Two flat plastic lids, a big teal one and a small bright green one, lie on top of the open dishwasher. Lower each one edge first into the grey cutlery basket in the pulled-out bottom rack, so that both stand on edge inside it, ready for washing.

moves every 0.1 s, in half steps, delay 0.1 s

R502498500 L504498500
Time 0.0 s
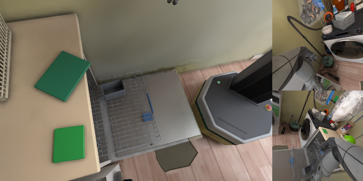C567 R542581374500600500448500414103t509490633i525612635m507613635r489613631e557505318 L622562197500600500552500586103t509510633i525388635m506387635r489387631e718529194

R501506490500494500500e505492494
R498518476500484500500e507490489
R496534457500474500500
R494548443500466500500
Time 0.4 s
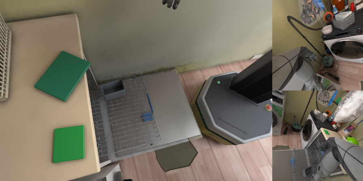C567 R542584371500600500455500411103t509490633i525612635m507613635r489613631e558504317 L622562197500600500552500586103t509510633i525388635m506387635r489387631e718529194

R491556435500460500500
R491556433500458502500
R494548439500458502500 L502498502
R497538451500458500500
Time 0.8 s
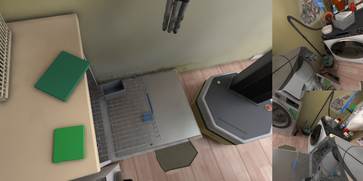C567 R540595357500600500481500402103t509490633i525612635m507613635r489613631e559508310 L622562197500600500552500586103t509510633i525388635m506387635r489387631e718529194

R499524470500450500500
R499510488498436500500
R500500498498416500500
R502496502500398500500
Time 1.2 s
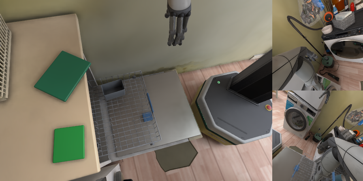C567 R539600352500600500522500402103t509490633i525612635m507613635r489613631e560513306 L622562197500600500552500586103t509510633i525388635m506387635r489387631e717529194

R502496500500388500500
R502496500500386500500
R502496500500384500500
R504498500500384500500
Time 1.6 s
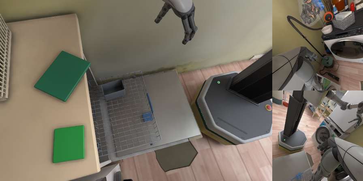C567 R539600352500600500585500447103t509490633i525612635m507613635r489613631e562515301 L622562197500600500552500586103t509510633i525388635m506387635r489387631e717529194

R504498500500384500500
R502496500502382500500
R502496500502382500500
R502496500502384500500
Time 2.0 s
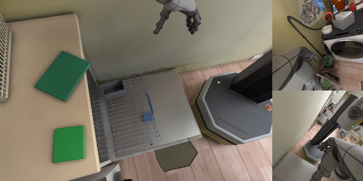C567 R539600352500600499599500517103t509490633i525612635m507613635r489613631e570515289 L622562197500600500552500586103t509510633i525388635m506387635r489387631e717529194

R504496500502386502500
R504496500502388502500
R504496500502402502500
R502496502502418502500
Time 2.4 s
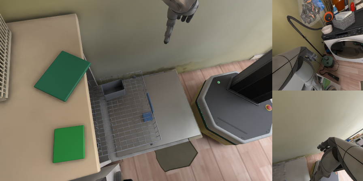C567 R539600352501600499555500583103t509490633i525612635m507613635r489613631e583508277 L622562197500600500552500586103t509510633i525388635m506387635r489387631e717529194

R496494502506436501500
R488492499512452499500
R476490496518462498500
R467490493522466496500
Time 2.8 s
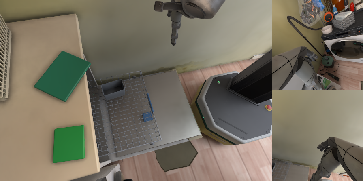C567 R537599352501600505506495600103t509490633i525612635m506613635r489613631e589499276 L622562198500600500552500586103t509510633i525388635m506387635r489387631e717529194

R459490490526468497500
R453490489526470499500
R449490487526468501500
R449492487526468501500
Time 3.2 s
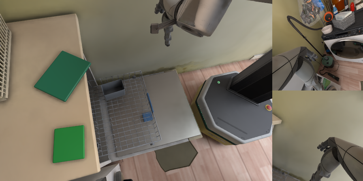C567 R529598351501598521486480597103t509490633i525612635m506613635r489613631e593508269 L622562197500600500552500586103t509510633i525388635m506387635r489387631e717529194

R451494485528468501500
R453496483526468503500
R456498481526468505500
R456500481524466504500
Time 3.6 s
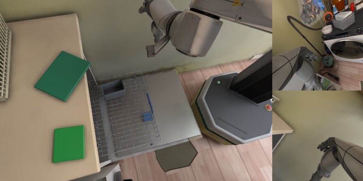C567 R518597348494592538464462586103t509490633i525612635m506613635r489613631e597520264 L622562197500600500552500586103t509510633i525388635m506387635r489387631e717529194

R460502482524466504500
R462504482521466506500
R464506480521464508500
R464508480519464510500
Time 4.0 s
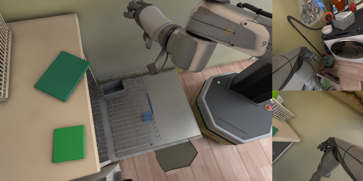C567 R507597344479583551446447565103t509490633i525612635m506613635r489613631e601531261 L622562197500600500552500586103t509510633i525388635m506387635r489387631e717529194

R468510479517462510500
R470510481515462512500
R472510481513462511500
R472512481511462513500
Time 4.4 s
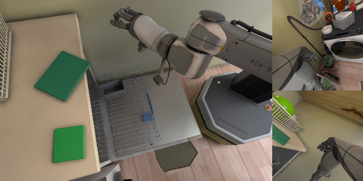C567 R499599339460575552435436541103t509490633i525612635m506613635r489613631e604541260 L622562197500600500552500586103t509510633i525388635m506387635r489387631e717529194

R474514481507460513500
R476514481505460513500e495548512
R478514484503462514500e490548515
R480516484501462514500
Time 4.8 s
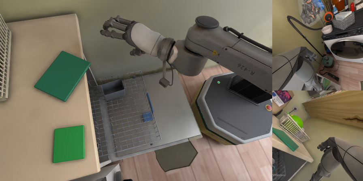C567 R493602334441568542432429519103t509490633i525612635m506613635r489613631e604550261 L622562197500600500552500586103t509510633i525388635m506387635r489387631e717529194

R480518484499460514500
R482518484495460514500
R484518484493460513500e481562532
R483516486491460513500e478560536
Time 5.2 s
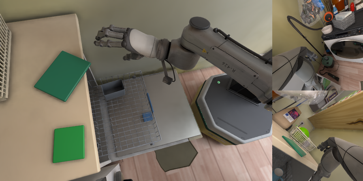C567 R488606329426563523436423502103t509490633i525612635m506613635r489613631e602562266 L622562197500600500552500586103t509510633i525388635m506387635r489387631e717529194

R485518486489460513500e478562542
R485520486487460513500e477564546
R489520489487462513500e475562550
R491518491485462513500e474560554
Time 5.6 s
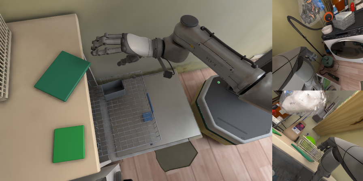C567 R485610325418558500442419492103t509490633i525612635m506613635r489613631e597574273 L622562197500600500552500586103t509510633i525388635m506387635r489387631e717529194

R492514495485464511500e474552556
R494512495485464511500e474548556
R496508498487470509500
R496506498489476507500
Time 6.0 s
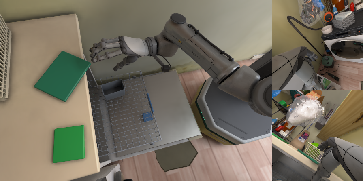C567 R483614322419550470452413486103t509490633i525612635m506613635r489613631e592584284 L622562197500600500552500586103t509510633i525388635m506387635r489387631e717529194

R498502500494486503500
hold
hold
R502496500
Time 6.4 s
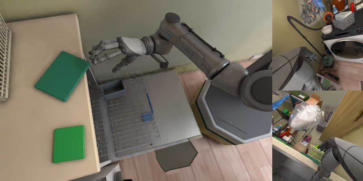C567 R482615321421547462455412485103t509490633i525612635m506613635r489613631e590589290 L622562197500600500552500586103t509510633i525388635m506387635r489387631e717529194

hold
R502496500
R504494502
hold
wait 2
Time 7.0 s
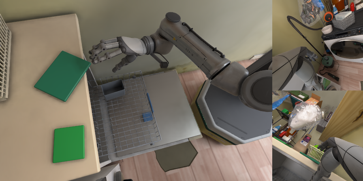C567 R482615321421547462455412486103t509490633i525612635m506613635r489613631e590589289 L622562197500600500552500586103t509510633i525388635m506387635r489387631e717529194

R502496500
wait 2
Re496502498 Le498506500
hold
Re496506496 Le498508502
R502494500
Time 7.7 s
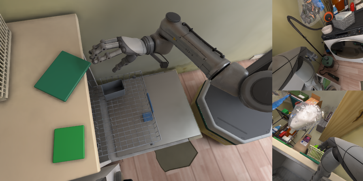C567 R482615321421547462455412486103t509490633i525612635m506613635r489613631e589589289 L622562197500600500552500586103t509510633i525388635m506387635r489387631e717530194

Re498510496 Le496510502
Re497510494 L502494500e496510502
Re497514494 Le496514502
Re497512494 Le496512502
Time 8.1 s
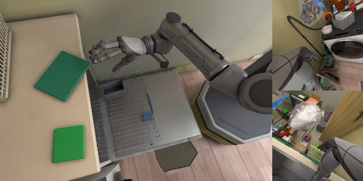C567 R482615321421547462455412486103t509490633i525612635m506613635r489613631e589591288 L622562197500600500552500586103t509510633i525388635m506387635r489387631e717531195

Re497514494 Le496514502
Re495514491 Le496514504
Re495516491 Le496514504
Re495516491 Le496516504
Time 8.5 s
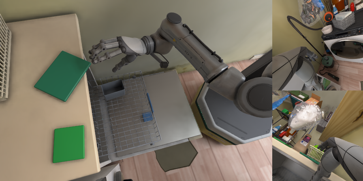C567 R482615321421547462455412486103t509490633i525612635m506613635r489613631e588593286 L622562197500600500552500586103t509510633i525388635m506387635r489387631e716533195

Re495516491 Le496518504
Re495518491 Le494518503
Re495520491 Le493518505
Re495520491 Le493518505
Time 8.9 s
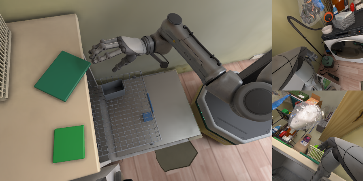C567 R482615321421547462455412486103t509490633i525612635m506613635r489613631e587597285 L622562197500600500552500586103t509510633i525388635m506387635r489387631e716536196

Re495518491 Le493518505
Re495518491 Le493518505
Re495518491 Le493518507
Re493520491 Le493518507
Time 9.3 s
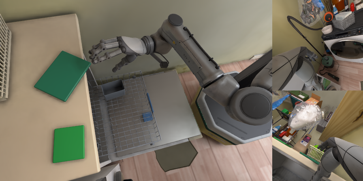C567 R482615321421547462455412486103t509490633i525612635m506613635r489613631e586600283 L622562197500600500552500586103t509510633i525388635m506387635r489387631e715539197

Re493520491 Le493520507
Re493520491 Le493520509
Re493520493 Le493522509
Re495522493 Le491522509
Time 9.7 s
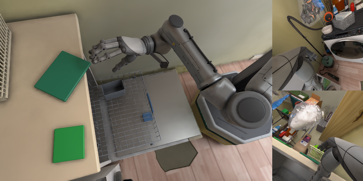C567 R482615321421547462455412486103t509490633i525612635m506613635r489613631e585604281 L622562197500600500552500586103t509510633i525388635m506387635r489387631e714543198

Re495520493 Le491520509
Re495520493 Le493518509
Re495518493 Le493520511
Re495518493 Le493520511
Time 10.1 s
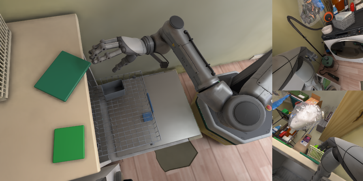C567 R482615321421547462455412486103t509490633i525612635m506613635r489613631e583608280 L622562197500600500552500586103t509510633i525388635m506387635r489387631e713546200

Re494518495 Le493520511
Re494518495 Le493520511
Re494518495 Le491520513
Re494518495 Le491520513
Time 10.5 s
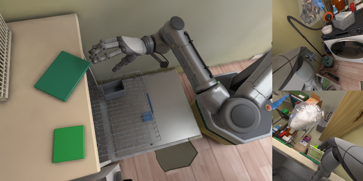C567 R482615321421547462455412486103t509490633i525612635m506613635r489613631e582612279 L622562197500600500552500586103t509510633i525388635m506387635r489387631e711550203

Re494518495 Le493518513
R504496500e496518496 Le493518513
Re496518496 Le490518515
Re496518498 Le490520515
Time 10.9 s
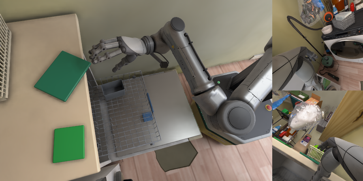C567 R482615321421547462455412486103t509490633i525612635m506613635r489613631e581615278 L622562197500600500552500586103t509510633i525388635m506387635r489387631e710553206

Re494518497 Le490518517
Re494518497 Le490520517
Re496518498 Le490520519
Re496518500 Le490518519
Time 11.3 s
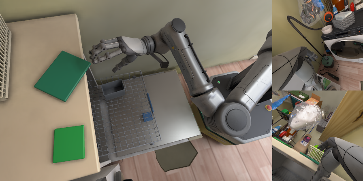C567 R482615321421547462455412486103t509490633i525612635m506613635r489613631e580619278 L622562197500600500552500586103t509510633i525388635m506387635r489387631e708556209

R502498500e496516500 Le490518519
Re496516500 Le490518519
Re496518500 Le490518521
Re496518500 Le490518523
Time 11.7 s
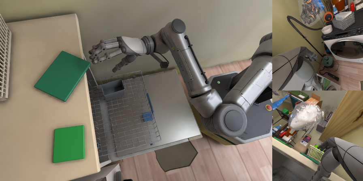C567 R482615321421547462455412486103t509490633i525612635m506613635r489613631e579622277 L622562197500600500552500586103t509510633i525388635m506387635r489387631e707560213

Re496516500 Le489516525
Re498516500 L504500502e489516525
Re498516500 Le487518527
Re498516500 Le487516527
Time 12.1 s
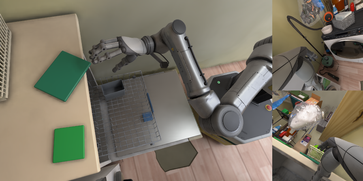C567 R482615321421547462455412486103t509490633i525612635m506613635r489613631e578624278 L622562197500600500552500586103t509510633i525388635m506387635r489387631e705562218

Re498514500 Le487514525
Re498514502 Le490510521
Re498514502 Le490510519
Re500512500 Le490510517
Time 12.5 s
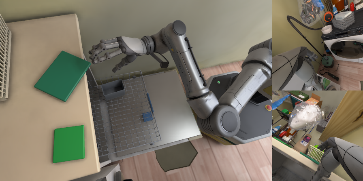C567 R482614321421547462455412485103t509490633i525612635m506613635r489613631e578627278 L622562198500600500552500586103t509510633i525388635m506387635r489387631e703565223

R502500500e500510500 Le490510517
Re500510500 Le490508517
hold
Re500508500 Le493506511
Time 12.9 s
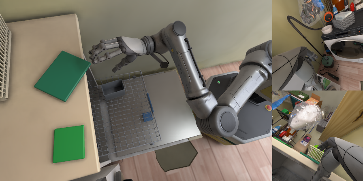C567 R482615321421547462455412486103t509490633i525612635m506613635r489613631e577629278 L622562197500600500552500586103t509510633i525388635m506387635r489387631e701566227

hold
Re500508500 Le493506511
hold
hold
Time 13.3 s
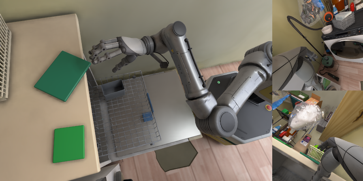C567 R482615321421547462455412486103t509490633i525612635m506613635r489613631e577629278 L622562197500600500552500586103t509510633i525388635m506387635r489387631e701566229

hold
hold
hold
R486502499498496502500
R468508495498490502500
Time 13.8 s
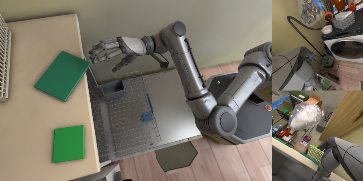C567 R482615321421547462455412486103t509490633i525612635m506613635r489613631e577629278 L622562197500600500552500586103t509510633i525388635m506387635r489387631e701567229

R448516493498486504500
R439518492498484504500
R431518491497484506500e463512547
R431520491497484506500e461508548 L504500500
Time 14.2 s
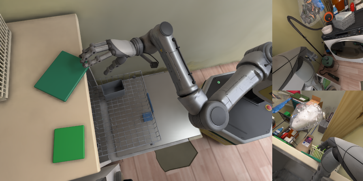C567 R473618319424545454458411483103t509490633i525612635m506613635r489613631e572632284 L622562197500600500552500586103t509510633i525388635m506387635r489387631e701567229

R439518492497484506500
R448518493498488504500
R464524494498492502500
R479528494
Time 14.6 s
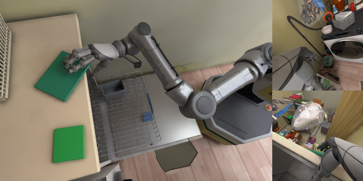C567 R460622317428542445462410480103t509490633i525612635m506613635r489613631e564634294 L622562197500600500552500586103t509510633i525388635m506387635r489387631e700567229

R492522499
R502512498500504502500
R512502499500512500500
R517500496500520500500
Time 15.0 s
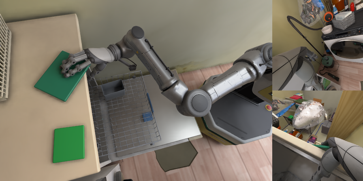C567 R457627316428542444463409480103t509490633i525612635m507614635r489613631e563637296 L622562197500600500552500586103t509510633i525388635m506387635r489387631e700567229

R519498492500526500500e537502448
R521498490500530500500m500498500e546496438
R523498490500532500500
R523498492500534500500m500497500
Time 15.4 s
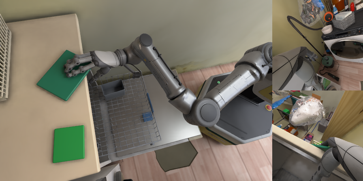C567 R460627315420542457460409487103t509490633i525613635m507614635r489614631e570637286 L622562197500600500552500586103t509510633i525388635m506387635r489387631e701567229

R521498492500532500500m500497501
R521498492500530500500
R517496494502522498500m500497501
R510492497502514498500
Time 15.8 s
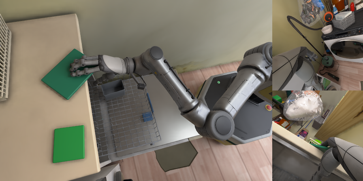C567 R463627314412541476458409496103t509490633i525613635m507614635r489614631e581638275 L622562197500600500552500586103t509510633i525388635m506387635r489387631e700567229

R504482500500508500500e511482489
R504472500m500497500
R504474500m500499500
Rm500501500
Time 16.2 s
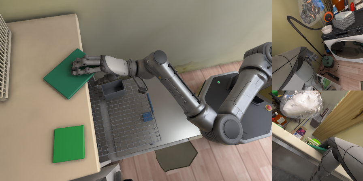C567 R464624314411542482458409499103t509490633i525613635m507611636r489613631e584634272 L622562197500600500552500586103t509510633i525388635m506387635r489387631e700567229

Rm500502500
hold
R502496500500498500500t501504501i500498501m500499500r500498500
R506494505498494504500t501507501i500495501m500495500r500495500
R509494509497488508500t501509501i500492501m500492500r500492500
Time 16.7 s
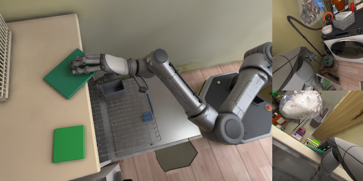C567 R465623314411542482458409498103t509491633i525612635m507612636r489613631e584633272 L622562197500600500552500586103t509510633i525388635m506387635r489387631e700567229

R513494515497480512500t502510500i500492500m500490500r500490500
R514492520494476516500t502509500i500497498m500489500r500489500
R516490522492474517500t501509500i500498498m500489500r500489500e466528535
R516490520492474517500t501509500i500497499m500489500r500489500e466522537
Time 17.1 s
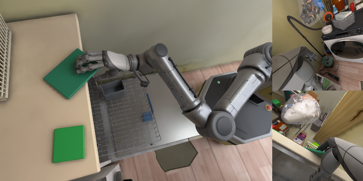C567 R466622316411535470465407496080t511504634i524600637m507600636r489601631e579638276 L622562197500600500552500586103t509510633i525388635m506387635r489387631e700567229

R518490520494472518500t502510500i500493500m500490500r500490500e464518541
R516492520494472518500t501509500i500491500m500489500r500490500
R514490522492472517500t501509500i500490500m500489500r500489500
R514490520492472517500t501509500i500490500m500489500r500489500
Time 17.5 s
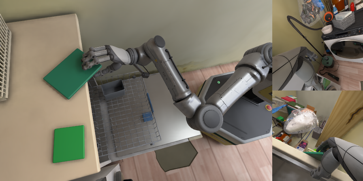C567 R469620319415523453477403495059t513515634i524593636m507587636r489588631e572642284 L622562197500600500552500586103t509510633i525388635m506387635r489387631e700567229

R516490520494472518500t501509500i500489500m500489500r500489500
R516490520494474518500t502509500i500489500m500489500r500489500
R514490520492474517500t502510500i500489500m500494500r500495500e471500543
R512492517492474515500t501503500i500489500m500496500r500495500
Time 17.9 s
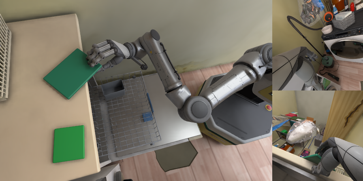C567 R472618323424511436489401496034t514526634i524580636m507572636r489573631e566645293 L622562197500600500552500586103t509510633i525388635m506387635r489387631e700567229

R509492515495478514500t501504500i500494500
R501492510497484510500t500500499i500498499m500498499
R494492503497492506500t501507499i500497499m500497499
R488492499t500501500m500499500
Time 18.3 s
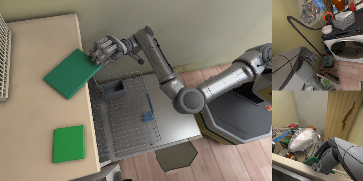C567 R474617325434501425499400499021t515531634i524570636m507568636r489569631e561644301 L622562197500600500552500586103t509510633i525388635m506387635r489387631e701567229

Rt500501500i500499500m500499500
R498496500500500500500t500508498i500495499m500498499
Rt499500500i500501500m500501500
Rt500505499i500498500m500499500
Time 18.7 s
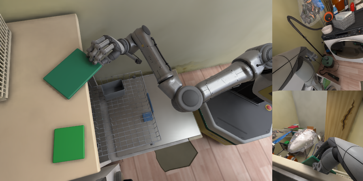C567 R472616325434500424500400500015t516535633i525567635m507566635r489568631e560644302 L622562197500600500552500586103t509510633i525388635m506387635r489387631e701567229

Rt499496501i500502501m500502501
hold
hold
hold
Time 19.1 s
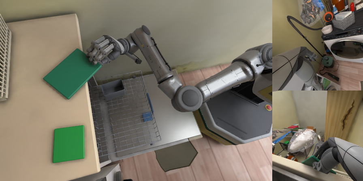C567 R472616325434500424500400500016t516535634i525567635m507567635r489568631e560644302 L622562197500600500552500586103t509510633i525388635m506387635r489387631e701567229

Rt500502501i500496500m500496500r500496500
Rt501504501i500495500m500494500r500495500
Rt501505500i500495500m500494500r500495500
Rt501506500i500494500m500494500r500495500
Rt501504500i500495500m500494500r500495500
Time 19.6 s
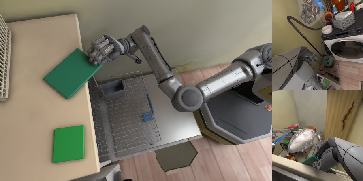C567 R472616325434500424500400500009t516537635i525563636m507562636r489564631e560644302 L622562197500600500552500586103t509510633i525388635m506387635r489387631e700567229

Rt500501499m500499499r500495500
Rt501510497i499496498m500497498r500494500
Rt502518494i499493497m500496497r500497499
Rt503524491i498491496m499494497r500496498
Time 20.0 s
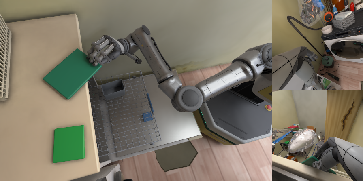C567 R472616325434500424500400500007t516537635i525560636m507560636r489559632e560644302 L622562197500600500552500586103t509510633i525388635m506387635r489387631e700567229

Rt503523491r500495498
Rt502522492i498490496m499493497r500495498
Rt502521492i499489496
Rt502521492
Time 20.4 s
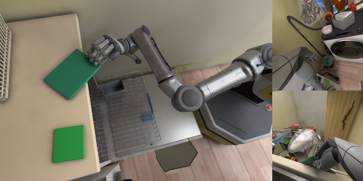C567 R472616325434500424500400500005t517539634i524560635m506560636r489560632e560644302 L622562197500600500552500586103t509510633i525388635m506387635r489387631e700567229

Rt502522492
Rt502522492
R512492501t502522492
R529482507t502522492
R553476511498502498500t502522492e514520479
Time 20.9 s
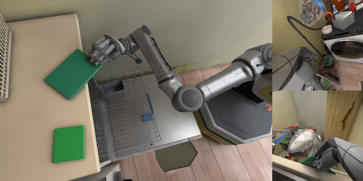C567 R473615325434500424500400500004t517539635i525560636m506560636r489559632e560644302 L622562197500600500552500586103t509510633i525388635m506387635r489387631e700567229

R573476515498506496500t502522492e523546472
R591478519499512492500t502521492e532556463
R604478523499516490500t502521492e536558463
R606480523497516490500t502521492m500494497e532528461
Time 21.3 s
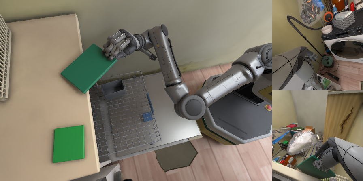C567 R486612328431503428496400500004t517539635i525560636m506559635r489559632e564650296 L622562197500600500552500586103t509510633i525388635m506387635r489387631e701567229

R596488520497514492500t502521492e526502464
R575502518497516492500t502521492e523494468
R547522513497518490500t502521492
R517548510497520488500t502521492
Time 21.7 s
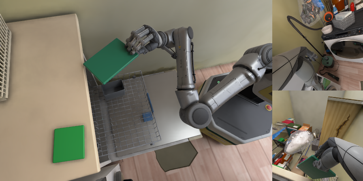C567 R504610333423507437489401503004t517539635i525560636m506559635r489559632e570653289 L622562197500600500552500586103t509510633i525388635m506387635r489387631e700567229

R493572507497524486500t502521492m500495498e540538466
R479590508495530485500t502521492e548536463
R473600507496532483500t501521492e555534457
R471606507496534483500t501521492e559532456
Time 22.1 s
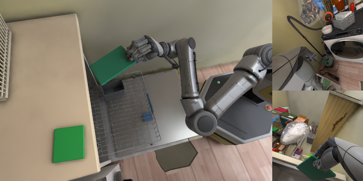C567 R504624335414513450481402508004t517539634i525560636m507560636r489559632e578659283 L622562197500600500552500586103t509510633i525388635m506387635r489387631e700567229

R469608505496536481500t501521492i497488495e561528458
R469608505496536481500t501521492e556518461
R469606507496536481500t501521492i498488495e550510465
R469604507494536481500t501521492e543502470
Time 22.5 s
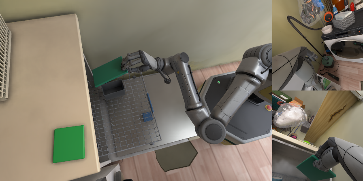C567 R496650338406524474471406518004t517539634i524560636m507560636r489558632e589665275 L622562197500600500552500586103t509510633i525388635m506387635r489387631e700567229

R467600505494536481500t501521492e539498472
R468594503494536479500t501521492r500496498e530490477
R470586501496536478500t501521492e524484478
R472574501494536477500t501521492e516472480
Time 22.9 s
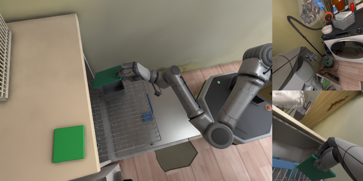C567 R489671340407536496464411530004t517539634i525560636m507560636r489558632e597665270 L622562197500600500552500586103t509510633i525388635m506387635r489387631e700567229

R474564499494536477500t501521492e508466483
R474556497494536475500t501521492e501462486
R474548495494534475500t501521492e495460489
R474540495494534475500t501521492e488458495
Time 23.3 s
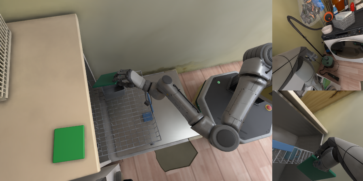C567 R484685340415551516459419542004t517539634i525560636m507560636r488558631e598660267 L622562197500600500552500586103t509510633i525388635m506387635r489387631e700567229

R476534496494534475500t501521492
R478528496492534475500t501521492
R478522496492532475500t501521492
R478516496493532473500t501521493
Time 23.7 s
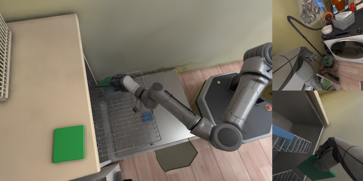C567 R480694340431565532458428556004t517539634i525560636m507560636r488558631e596653266 L622562197500600500552500586103t509510633i525388635m506387635r489387631e700567229

R480512496493532473500t501521493
R481510494493530473500t501521493
R481508494492530475500t501521492
R480508496492532475500t501521492
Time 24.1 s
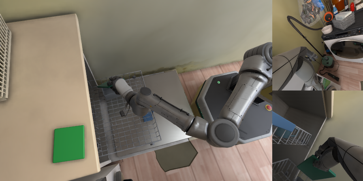C567 R476697339453578542459439568004t517539635i525560636m507560636r488558631e590647269 L622562197500600500552500586103t509510633i525388635m506387635r489387631e701567229

R480508496493532473500t501521492
R480510496493530473500t501521492
R480508498494530475500t501521492
R484508498494526479500t501521492
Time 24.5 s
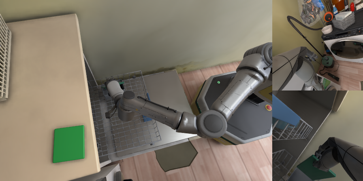C567 R473700338478586546466449579004t517539635i525560636m507560636r488558631e579646277 L622562197500600500552500586103t509510633i525388635m506387635r489387631e701567229

R490504499496520483500t500521492
R496502500497512490500t500521492
Rt500521492
Rt500521492
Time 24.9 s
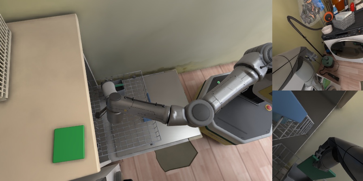C567 R471702338493589546471454584004t517539635i525560636m507560636r488558631e570646288 L622562197500600500552500586103t509510633i525388635m506387635r489387631e701567229

Rt500521492
R502496500498500500500t500521492
R502498498500496500500t500521492
R507502495504490500500t500521492
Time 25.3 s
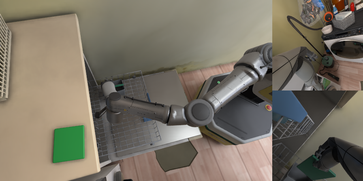C567 R471702338493589545471455584004t517539635i525560636m507560636r488558631e569646288 L622562197500600500552500586103t509510633i525388635m506387635r489387631e701567229

R511510493508484499500t500521492
R511516493508482499500t500521492
R508526501504484498500t500521492
R501540512498488498500t500521492
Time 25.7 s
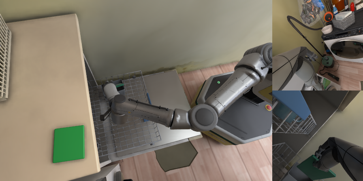C567 R472705337488587548462451578004t517539635i525560636m507560636r488558631e573648284 L622562197500600500552500586103t509510633i525388635m506387635r489387631e701567229

R495552526494494497500t500521492
R491562531492498497500t500521492
R489564531490500497500t500521492
R491562531490500497500t500521492
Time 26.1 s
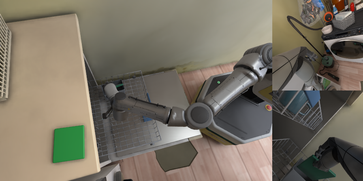C567 R471715341488588545458454578004t517539635i525560636m507560636r488558631e572652287 L622562197500600500552500586103t509510633i525388635m506387635r489387631e701567229

R494552523t500521492
R499544510t500521492
R502536502504500502500t500521492
R504530496508500503500t500521492
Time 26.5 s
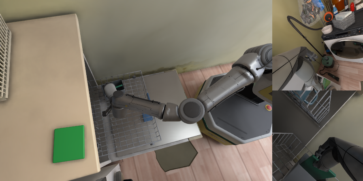C567 R469727345490590542457458580004t517539635i525560636m507560636r488558631e568658293 L622562197500600500552500586103t509510633i525388635m506387635r489387631e701567229

R505526494508500503500t500521492
R505526494506500503500t500521492
R502518498506500503500t500521492
R502508498t500521492
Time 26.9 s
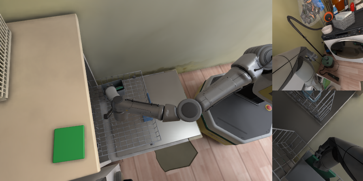C567 R470734344488588546458453578004t517539635i525560636m507560636r488558631e569665296 L622562197500600500552500586103t509510633i525388635m506387635r489387631e701567229

Rt500521492
Rt500521492i498487495
Rt499521492
R502496502t500511497i499494498m500498499r500498499
R502492502t500501500i499500500m500500501r500500501
R502490502t500499500i500501500m500501500r500501500
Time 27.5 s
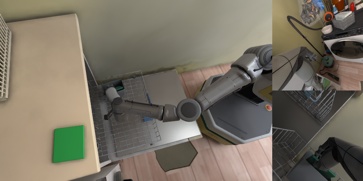C567 R470735344488587547458452577005t517539635i525560636m507560636r488558631e569667297 L622562197500600500552500586103t509510633i525388635m506387635r489387631e701567229

R500490502
R500490502t500500499i500501499m500501499r500501499
R502492502t500500499i500501500m500502500r500501500
Rt499496500i500505500m500505500r500505500
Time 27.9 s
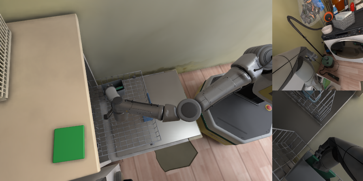C567 R469734345488587547458452577008t516537635i525562636m507561636r488560631e569666297 L622562197500600500552500586103t509510633i525388635m506387635r489387631e701567229

Rt499492500i500508500m500508500r500510500
Rt499492500i500508500m500509500r500510500
Rt499496500r500507500
hold
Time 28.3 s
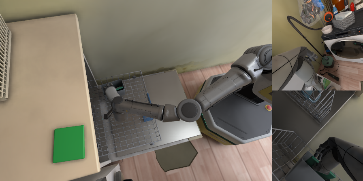C567 R470733345488587547458452577023t515530634i525569636m507569636r488569631e569666297 L622562197500600500552500586103t509510633i525388635m506387635r489387631e701567229

hold
Rr500501500
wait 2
R505476492t500498500i500502500m500502500r500502500
R508452485t499495500i500506500m500506500r500506500
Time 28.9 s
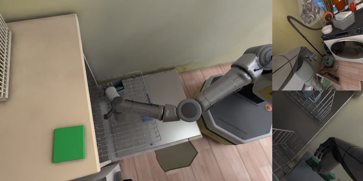C567 R470733345488587547458452577027t515529635i525572636m507572636r488572632e569666297 L622562197500600500552500586103t509510633i525388635m506387635r489387631e701567229

R511428475500498504500t499491500i500509500m500509500r500509500
R513420471503494506500t498490500i500511500m500510500r500510500
R513422469507488513500t498489499i500511499m500510499r500511500
R513428469510482519500t498489499i500511499m500511499r500511500
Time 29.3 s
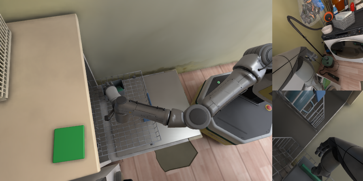C567 R471719339484586548457450575047t513519635i525583636m507583636r488583632e573658287 L622562197500600500552500586103t509510633i525388635m506387635r489387631e701567229

R513428467512478523500t498489500i500511500m500511500r500511500
R515424467513474525500t498489500i500511500m500511500r500511500
R515424467515474528500t498489500i500510500m500511500r500510500
R515424467515474530500t498489499i500510500m500511500r500510500
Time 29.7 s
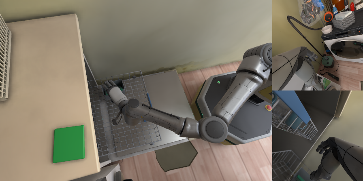C567 R473704333462578549455438564075t511505634i525597635m507597635r488597632e585655274 L622562197500600500552500586103t509510633i525388635m506387635r489387631e701567229

R514426465515474530500t498489499i500510500m500511500r500510500
R513426467515472530500t498490499i499507501m500510500r500510500
R513428467515472528500i499504501r500508499
R511426469515474528500i500504500
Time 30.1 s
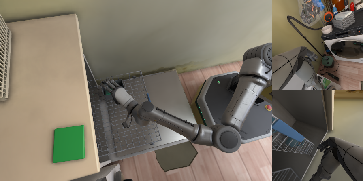C567 R475689326438563547458423548103t509491633i525609636m507611635r488611632e599659267 L622562197500600500552500586103t509510633i525388635m506387635r489387631e700567229

R511426469515474530500
R511428469515474530500
R513428469515472530500
R511426469515472530500
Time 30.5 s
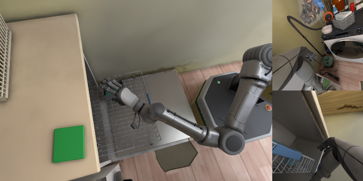C567 R476673319420545539466412533103t509490633i525612635m507612635r488614631e608669265 L622562197500600500552500586103t509510633i525388635m506387635r489387631e700567229

R511428471515474532500
R511428469515474532500
R511426467515472530500
R510424461515470528500
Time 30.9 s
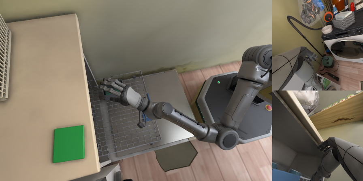C567 R478658312407524526480404519103t509490633i525612635m507612635r488614631e613683271 L622562197500600500552500586103t509510633i525388635m506387635r489387631e700567229

R513420453514468524500
R514416443514464520500
R515412433511464511500
R516418425510466503500
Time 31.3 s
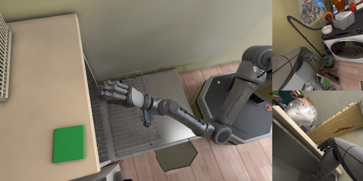C567 R480641301401509505492401506103t509490633i525612635m507612635r488614631e612692277 L622562197500600500552500586103t509510633i525388635m506387635r489387631e700567229

R519422415507466491500e499430452
R519432411506468482500e503420446
R519440411503472474500e507414448
R517450413503476468500e508418457
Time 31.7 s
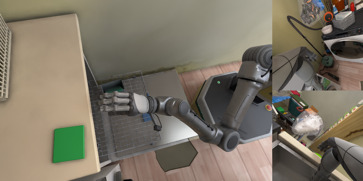C567 R484627282403517483483401499103t509490633i525612635m507612635r488614631e611679269 L622562197500600500552500586103t509510633i525388635m506387635r489387631e700567229

R514458421503480468500e508426465
R513466433501484472500e505440474
R511476451500488478500e499462486
R507482467502492484500e494480495
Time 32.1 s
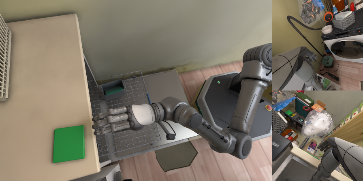C567 R487620266412537471463407494103t509490633i525612635m507612635r488614631e613664262 L622562197500600500552500586103t509510633i525388635m506387635r489387631e700567229

R504492484501496492500e496494500
Re500500500
R502498500
hold
R500496500
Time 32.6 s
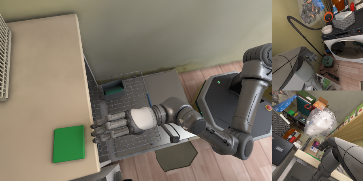C567 R488619263415542469458409493103t509490633i525612635m507612635r488614631e612661261 L622562197500600500552500586103t509510633i525388635m506387635r489387631e700567229

R484500496500502500500
R467504491500504500500
R447508485502506500500
R437508484502508500500
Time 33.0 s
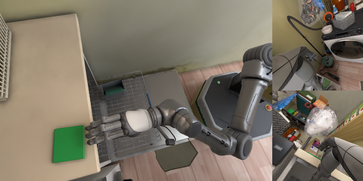C567 R483620262414542471458409493103t509490633i525612635m507612635r488614631e610660261 L622562197500600500552500586103t509510633i525388635m506387635r489387631e700567229

R441510484500508500500
R449514487500506500500
R465522490
R479528494
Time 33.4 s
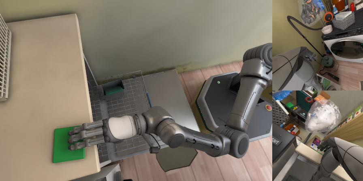C567 R471623258413543475457410494103t509490633i525612635m507612635r488614631e604656263 L622562197500600500552500586103t509510633i525388635m506387635r489387631e700567229

R494520499
R506508503500498502500
R519500508500492500500
R529500515500484500500
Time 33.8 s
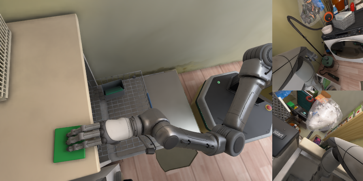C567 R470627258413542474458409494103t509490633i525612635m507613635r488614631e602659265 L622562197500600500552500586103t509510633i525388635m506387635r489387631e700567229

R536498520500476500500
R540498522500472500500m499499500e483554532
R542498522500470500500e481542530
R538496520498472500500e483536528
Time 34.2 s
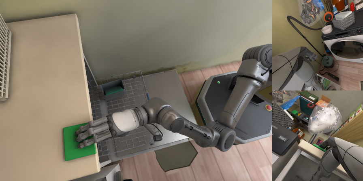C567 R476627261417542463459410488103t509490633i525613634m507614635r488614631e600669269 L622562197500600500552500586103t509510633i525388635m506387635r489387631e700567229

R529494515500480500500
R519490510500488500500
R512480505500492500500
R506472501
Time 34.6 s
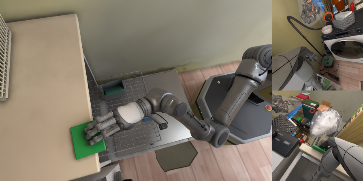C567 R482627264424542451461410482103t509490633i525613635m506613635r488614631e598674274 L622562197500600500552500586103t509510633i525388635m506387635r489387631e700567229

R502476500
hold
hold
hold
R504494498497502508500t501506501i500493501m501496500r500495500
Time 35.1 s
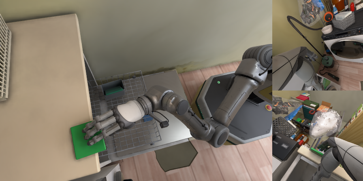C567 R482623263425543450461410482103t509490633i525613635m506613635r488614631e596672274 L622562197500600500552500586103t509510633i525388635m506387635r489387631e700567229

R508490497493502513500t501509501i500490501m501493500r500492500
R511490495490502521500t502511500i500489500m500490500r500490500
R513486493489502525500t502510500i500490500m500490500r500490500
R513486491489502529500t502510500i500490500m500489500r500489500
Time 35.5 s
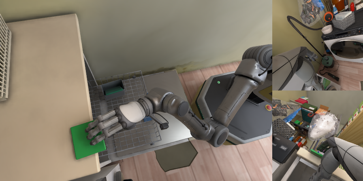C567 R483622263421534449469406486088t510499634i525602635m507605635r488606631e598676274 L622562197500600500552500586103t509510633i525388635m506387635r489387631e700567229

R513484489487502529500t502510500i500489500m500489500r500489500
R511486491487502529500t502511500i500489500m500489500r500489500e505546529
R511486491487502529500t502511500i500489500m500489500r500489500e501546532
R507488493490502523500t502510500i500490500m500489500r500489500
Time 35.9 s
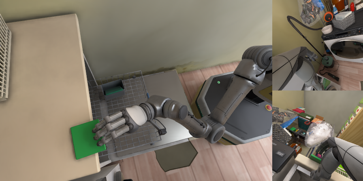C567 R485618261415514449487401494062t512512634i525588635m507591635r488592631e599685279 L622562197500600500552500586103t509510633i525388635m506387635r489387631e700567229

R499492494492500515500t501509500i500489500m500489500r500489500
R492492495495500510500t501509500i500489500m500489500r500489500
R488494497t501509500i500489500m500490500r500489500
R492494497500500502500t501509500i500495500m500495500r500494500
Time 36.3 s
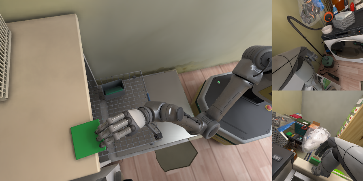C567 R484616260414501449499400500036t514524634i525575636m507577635r488577631e598690284 L622562197500600500552500586103t509510633i525388635m506387635r489387631e700567229

Rt501504500i500496500m500495500r500496500
Rt500503500m500496500r500497500
Rt500499500m500499500
Rt500505499i499496499m500499500r500494500
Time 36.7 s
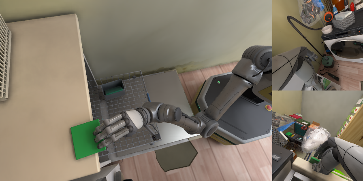C567 R483616259414500449500400500021t515531634i525568636m507569635r488570631e596690285 L622562197500600500552500586103t509510633i525388635m506387635r489387631e700567229

Rt500502500i500496500m500497500r500498500
Rt501504500i500495500m500495500r500496500
Ri500496500m500495500r500496500
Rt501503501i500495500m500495500
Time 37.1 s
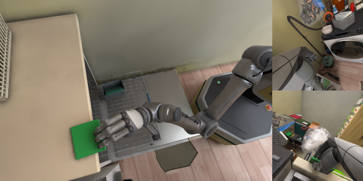C567 R483616259414500449500400500016t516534634i525564635m507567635r488566631e596690285 L622562197500600500552500586103t509510633i525388635m506387635r489387631e700567229

Rt500503501i500495500m500495500r500496500
Rt501504500i500495500m500495500r500496500
Rt501506500m500495500r500496500
Rt500501500i500499500m500495500r500495500
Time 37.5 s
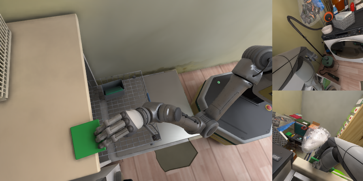C567 R483616259414500449500400500006t516537635i525559636m507560635r488560631e596690285 L622562197500600500552500586103t509510633i525388635m506387635r489387631e700567229

Rt501509497i499494498m500499499r500494500
Rt502517494i498490496m500497497r500498499
Rt503524491i497488495m499496497r500496498
Rt502522492r501495498
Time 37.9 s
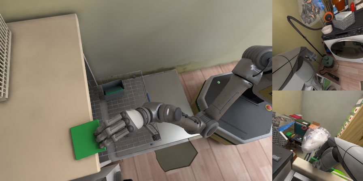C567 R483616259414500449500400500004t516538635i525557636m507558635r488558632e596690285 L622562197500600500552500586103t509510633i525388635m506387635r489387631e700567229

Rt502522492i498488495m500495498r501496498
Rt502522492
Rt502522492r500496498
Rt502522492
R506496501t502522492
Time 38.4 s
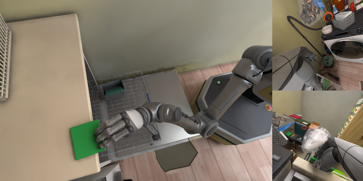C567 R483616259414500449500400500003t517538635i526557636m507558635r489558631e596690285 L622562197500600500552500586103t509510633i525388635m506387635r489387631e700567229

R520488504t502522492
R537478510t502522492
R553472513498506496500t502522492
R563472514495510491500t502522492
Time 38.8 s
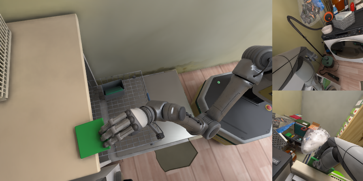C567 R488614261414500450500400500003t516538635i526557636m507558635r489557631e599690283 L622562197500600500552500586103t509510633i525388635m506387635r489387631e700567229

R575474514493514487500t502522492m499496498
R579476518494518483500t502522492e592456429
R566484523494518481500t502522492e578456444
R541492528496514479500t502522492e552460459
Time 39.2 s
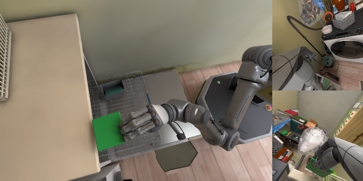C567 R502610264409507458490401505003t516538635i526557636m506558635r489557631e614683270 L622562197500600500552500586103t509510633i525388635m506387635r489387631e700567229

R512508537501512474500t502522492e521466474
R491518545503510468500t502522492e493472487
R476526554504510464500t502522492e470478499
R470528557506510462500t502522492e455484507
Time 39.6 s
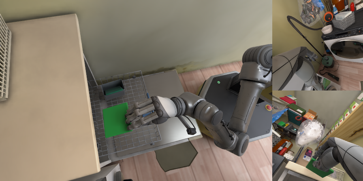C567 R504612271409522465475403506003t516538635i526557636m506558635r489557631e619676265 L622562197500600500552500586103t509510633i525388635m506387635r489387631e700567229

R468528557506510460500t502522492e442488516
R468528557506510460500t502522492e442480514
R466530559506510460500t502522492i497487495
R466532559506510462500t502522492
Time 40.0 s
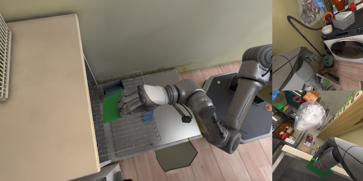C567 R497621284418550473447416505003t516538635i526557636m506558635r489557631e609673267 L622562197500600500552500586103t509510633i525388635m506387635r489387631e700567229

R466534561504512462500t502522492
R466540561504514462500t502522492
R465546563504516464500t502522492m500497498
R465556565503520466500t502522492
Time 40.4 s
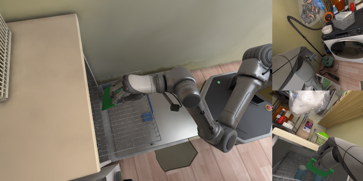C567 R489630297432571481427433508003t516538635i526557636m506558635r489557631e598664268 L622562197500600500552500586103t509510633i525388635m506387635r489387631e700567229

R467564567501524468500t502522492m500497499
R469570567499528472500t502522492
R471576565498532478500t502522492
R474582562498536482500t502522492
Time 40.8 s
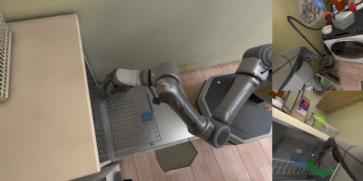C567 R483645311447585491416450522003t516538635i526557636m506558635r489557631e590661273 L622562197500600500552500586103t509510633i525388635m506387635r489387631e700567229

R478586558497538488500t502522492
R480586554497540492500t502522492i496487494
R483586551496540496500t502522492
R485586547496540500500t503522492
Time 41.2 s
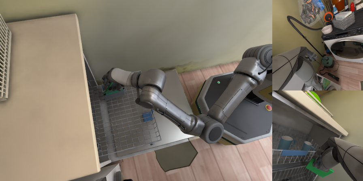C567 R478661322454589501420458542003t516538635i526557636m506558635r489557631e588668277 L622562197500600500552500586103t509510633i525388635m506387635r489387631e700567229

R487586545498540500500t503522492
R487586545498540500500t503522492
R487584547496540498500t502522492
R487584547496540498500t502522492
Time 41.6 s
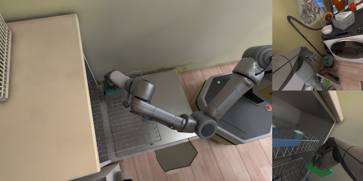C567 R475681333458590513436461566003t516538635i525557636m506558635r489557631e588678283 L622562197500600500552500586103t509510633i525388635m506387635r489387631e700567229

R485584547496540498500t502522492r500496498
R485584545496538498500t502522492
R488576543496536498500t502522492
R490564535496530498500t502522492
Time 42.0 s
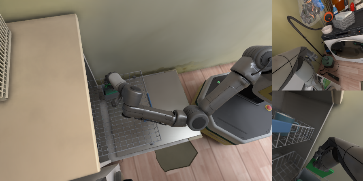C567 R472697341464591520454464581003t516538635i525557636m506558635r489557631e584685293 L622562197500600500552500586103t509510633i525388635m506387635r489387631e700567229

R493546525498522500500t502522492
R496530518498514500500t502522492e484498520
R497512510498508500500t502522492
R500500504t502522492
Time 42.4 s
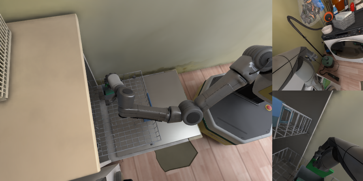C567 R470709348469592525469466588003t516538635i525557636m506558635r489557631e579687300 L622562197500600500552500586103t509510633i525388635m506387635r489387631e701567229

Rt502522492
Rt502522492
R502498500t502522492
R504508500500496504500t502522492
R506518503499492508500t502522492
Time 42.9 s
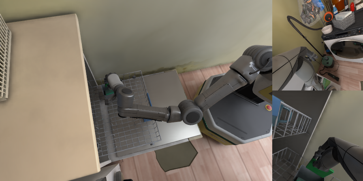C567 R470709348469592525469466589003t516538635i525557636m506558635r489557631e579687300 L622562197500600500552500586103t509510633i525388635m506387635r489387631e701567229

R505534509497490512500t502522492
R503544514497492512500t502522492
R500554518497496508500t502522492
R496556522498498502500t502522492m500498499
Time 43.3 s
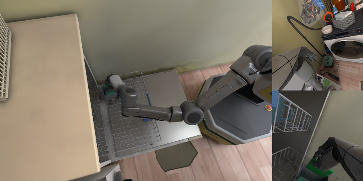C567 R470716349462590521466465588003t516538635i525557636m506558635r489557631e583693302 L622562197500600500552500586103t509510633i525388635m506387635r489387631e701567229

R495558526496498500500t502522492
R493556525t502522492
R496554524498500500500t502522492
R496550520498500500500t502522492
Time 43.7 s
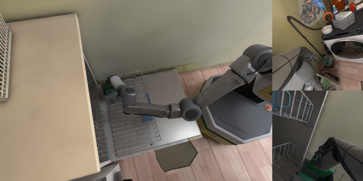C567 R469728354461590519465467588003t516538635i525557636m507558635r489557631e583698308 L622562197500600500552500586103t509510633i525388635m506387635r489387631e701567229

R496544516t502522492
R497534512498500500500t502522492e494506516
R499526508t502522492e495504512
R500520504t502522492e499504512
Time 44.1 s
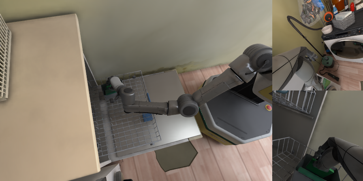C567 R468738357462591518465468588003t516538635i525557636m507558635r489557631e583700313 L622562197500600500552500586103t509510633i525388635m506387635r489387631e701567229

R502512502t502522492
Rt502522492
R502498500t502522492
Rt502522492
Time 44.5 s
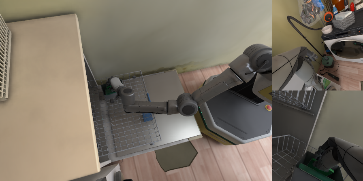C567 R468741357462591518466468588003t516538635i525557636m507558635r489557631e583701314 L622562197500600500552500586103t509510633i525388635m506387635r489387631e701567229

Rt502517494i497490496r500498499
R502494500t500506499i499496499m500499500r500499500
R502492500t500499500i501500500m500501500r500501500
R500490500i501500500
R500490500i500501500m500501500r500501500
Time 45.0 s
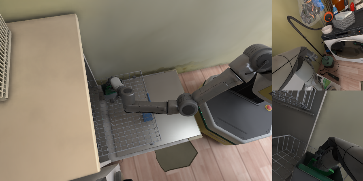C567 R468741357462591518465468588005t516537635i525558636m507558635r489557631e583701314 L622562197500600500552500586103t509510633i525388635m506387635r489387631e701567229

Rt500500499m500502500r500501500
Rt500498500i499503500m500503500r500503500
Rt499494500i500509499m500507500r500509500
Ri500509499m500507500r500509500
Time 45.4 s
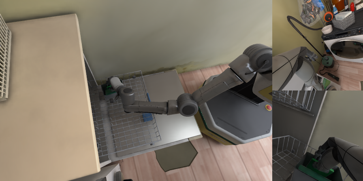C567 R468740357462591518465468588008t516536634i525560636m507560635r489559631e582701314 L622562197500600500552500586103t509510633i525388635m506387635r489387631e701567229

Rt500498499
Rt500501500i500502500
Rt500502500m500501500
Rt500502500
Rt500501500
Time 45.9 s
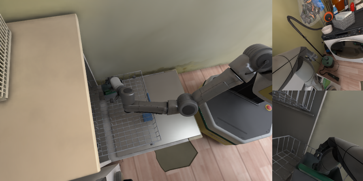C567 R468740357462591518465468588019t515532634i525568635m507567635r489568631e582701314 L622562197500600500552500586103t509510633i525388635m506387635r489387631e701567229

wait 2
R504476496t499497500i500503500m500504500r500504500
R505456490t499494500i500506500m500507500r500507500
R508440483502500502500
R510442481504502502500m500503500
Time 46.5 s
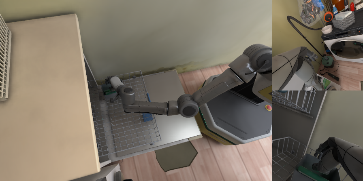C567 R468736357462591518465468588024t515530635i525571635m507571635r489572631e583700312 L622562197500600500552500586103t509510633i525388635m506387635r489387631e701567229

R517454474512502503500
R524468466518504504500
R533480457525504507500
R537484453529504509500e543530490
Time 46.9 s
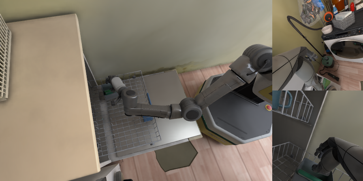C567 R471727351460588525467461586030t515527634i525574635m507574635r489575631e586700307 L622562197500600500552500586103t509510633i525388635m506387635r489387631e700567229

R533490457527504509500e537526494
R525498468521504508500
R514514483514502505500
R506532497508500501500
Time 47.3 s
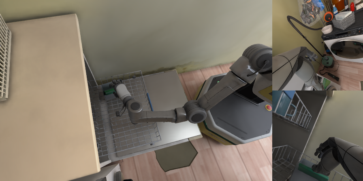C567 R477724344456580541473444579030t515527634i525574635m507574635r489575631e594705306 L622562197500600500552500586103t509510633i525388635m506387635r489387631e700567229

R501538508504500500500
R499538514
R494520523
R491500531
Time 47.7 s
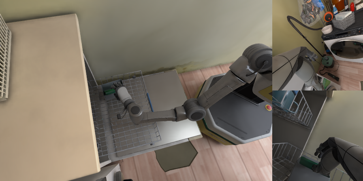C567 R478732345455577545474441576030t515527634i525574635m507574635r489575631e594708310 L622562197500600500552500586103t509510633i525388635m506387635r489387631e700567229

R488486539
R488482541
R488480543
R488480543
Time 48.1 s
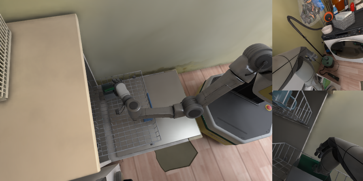C567 R475731352455578544473441576030t515527634i525574635m507574635r489575631e592708313 L622562197500600500552500586103t509510633i525388635m506387635r489387631e700567229

R488480543
R488482539
R491486531e487494509
R494492523
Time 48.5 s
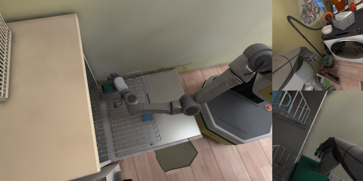C567 R472728360455578544473441576030t515527634i525574635m507574635r489575631e589708317 L622562197500600500552500586103t509510633i525388635m506387635r489387631e700567229

R496496518
R498496516
R499496510
hold
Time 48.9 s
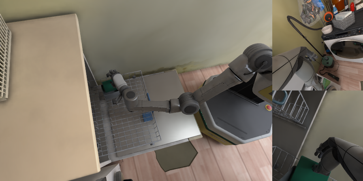C567 R471727364455578544473441576030t515527634i525574635m507574635r489575631e587707318 L622562197500600500552500586103t509510633i525388635m506387635r489387631e700567229

hold
hold
R507482491t500497500i500503500m500502500r500502500
R514468483t499494500i500506500m500506500r500506500
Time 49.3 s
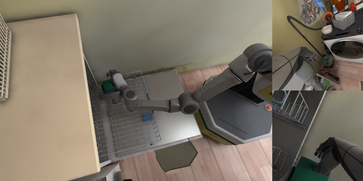C567 R471727365455578544473441576031t515527634i525574635m507574635r489575631e587707318 L622562197500600500552500586103t509510633i525388635m506387635r489387631e700567229

R530460483t499491500i500509500m500509500r500509500
R547462489t498490500i499510500m500511500r500510500
R569460493t499491499i499508500m500508500r500508500
R583456494i500505500e561516452
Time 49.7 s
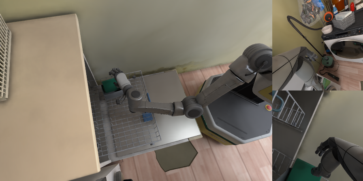C567 R476721362455578544473441576048t513519634i525583635m507584635r489584631e592708313 L622562197500600500552500586103t509510633i525388635m506387635r489387631e700567229

R591452495e565512450
R591452495t500499500e565508454
R589454497e560506460
R583460496e556504463
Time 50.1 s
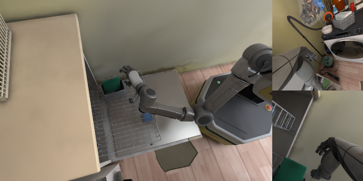C567 R496711361454578543473442577059t512513634i525588635m507588635r488589631e606711303 L622562197500600500552500586103t509510633i525388635m506387635r489387631e700567229

R564468499e543504476
R546476499e529508493
R524486500e514508503
hold
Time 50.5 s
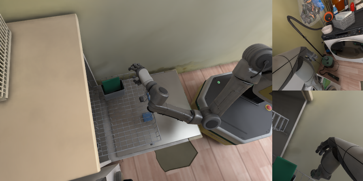C567 R508705361455578544473441576059t512513634i525588635m507588635r488589631e615712298 L622562197500600500552500586103t509510633i525388635m506387635r489387631e700567229

hold
hold
hold
hold
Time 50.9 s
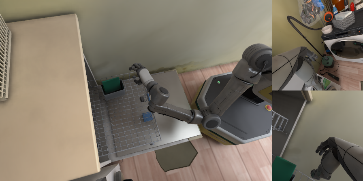C567 R508705361455578544473441576059t512513634i525588635m507588635r488589631e616713298 L622562197500600500552500586103t509510633i525388635m506387635r489387631e700567229

hold
hold
hold
hold
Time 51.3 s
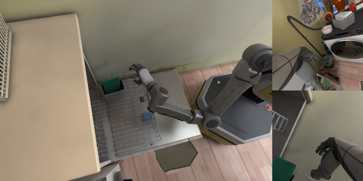C567 R508705361455578544473441576059t512513634i525588635m507588635r488589631e616712298 L622562197500600500552500586103t509510633i525388635m506387635r489387631e700567229

hold
hold
hold
hold
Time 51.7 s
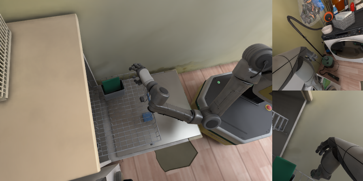C567 R508705361455578544473441576059t512513634i525588635m507588635r488589631e616712298 L622562197500600500552500586103t509510633i525388635m506387635r489387631e700567229

done
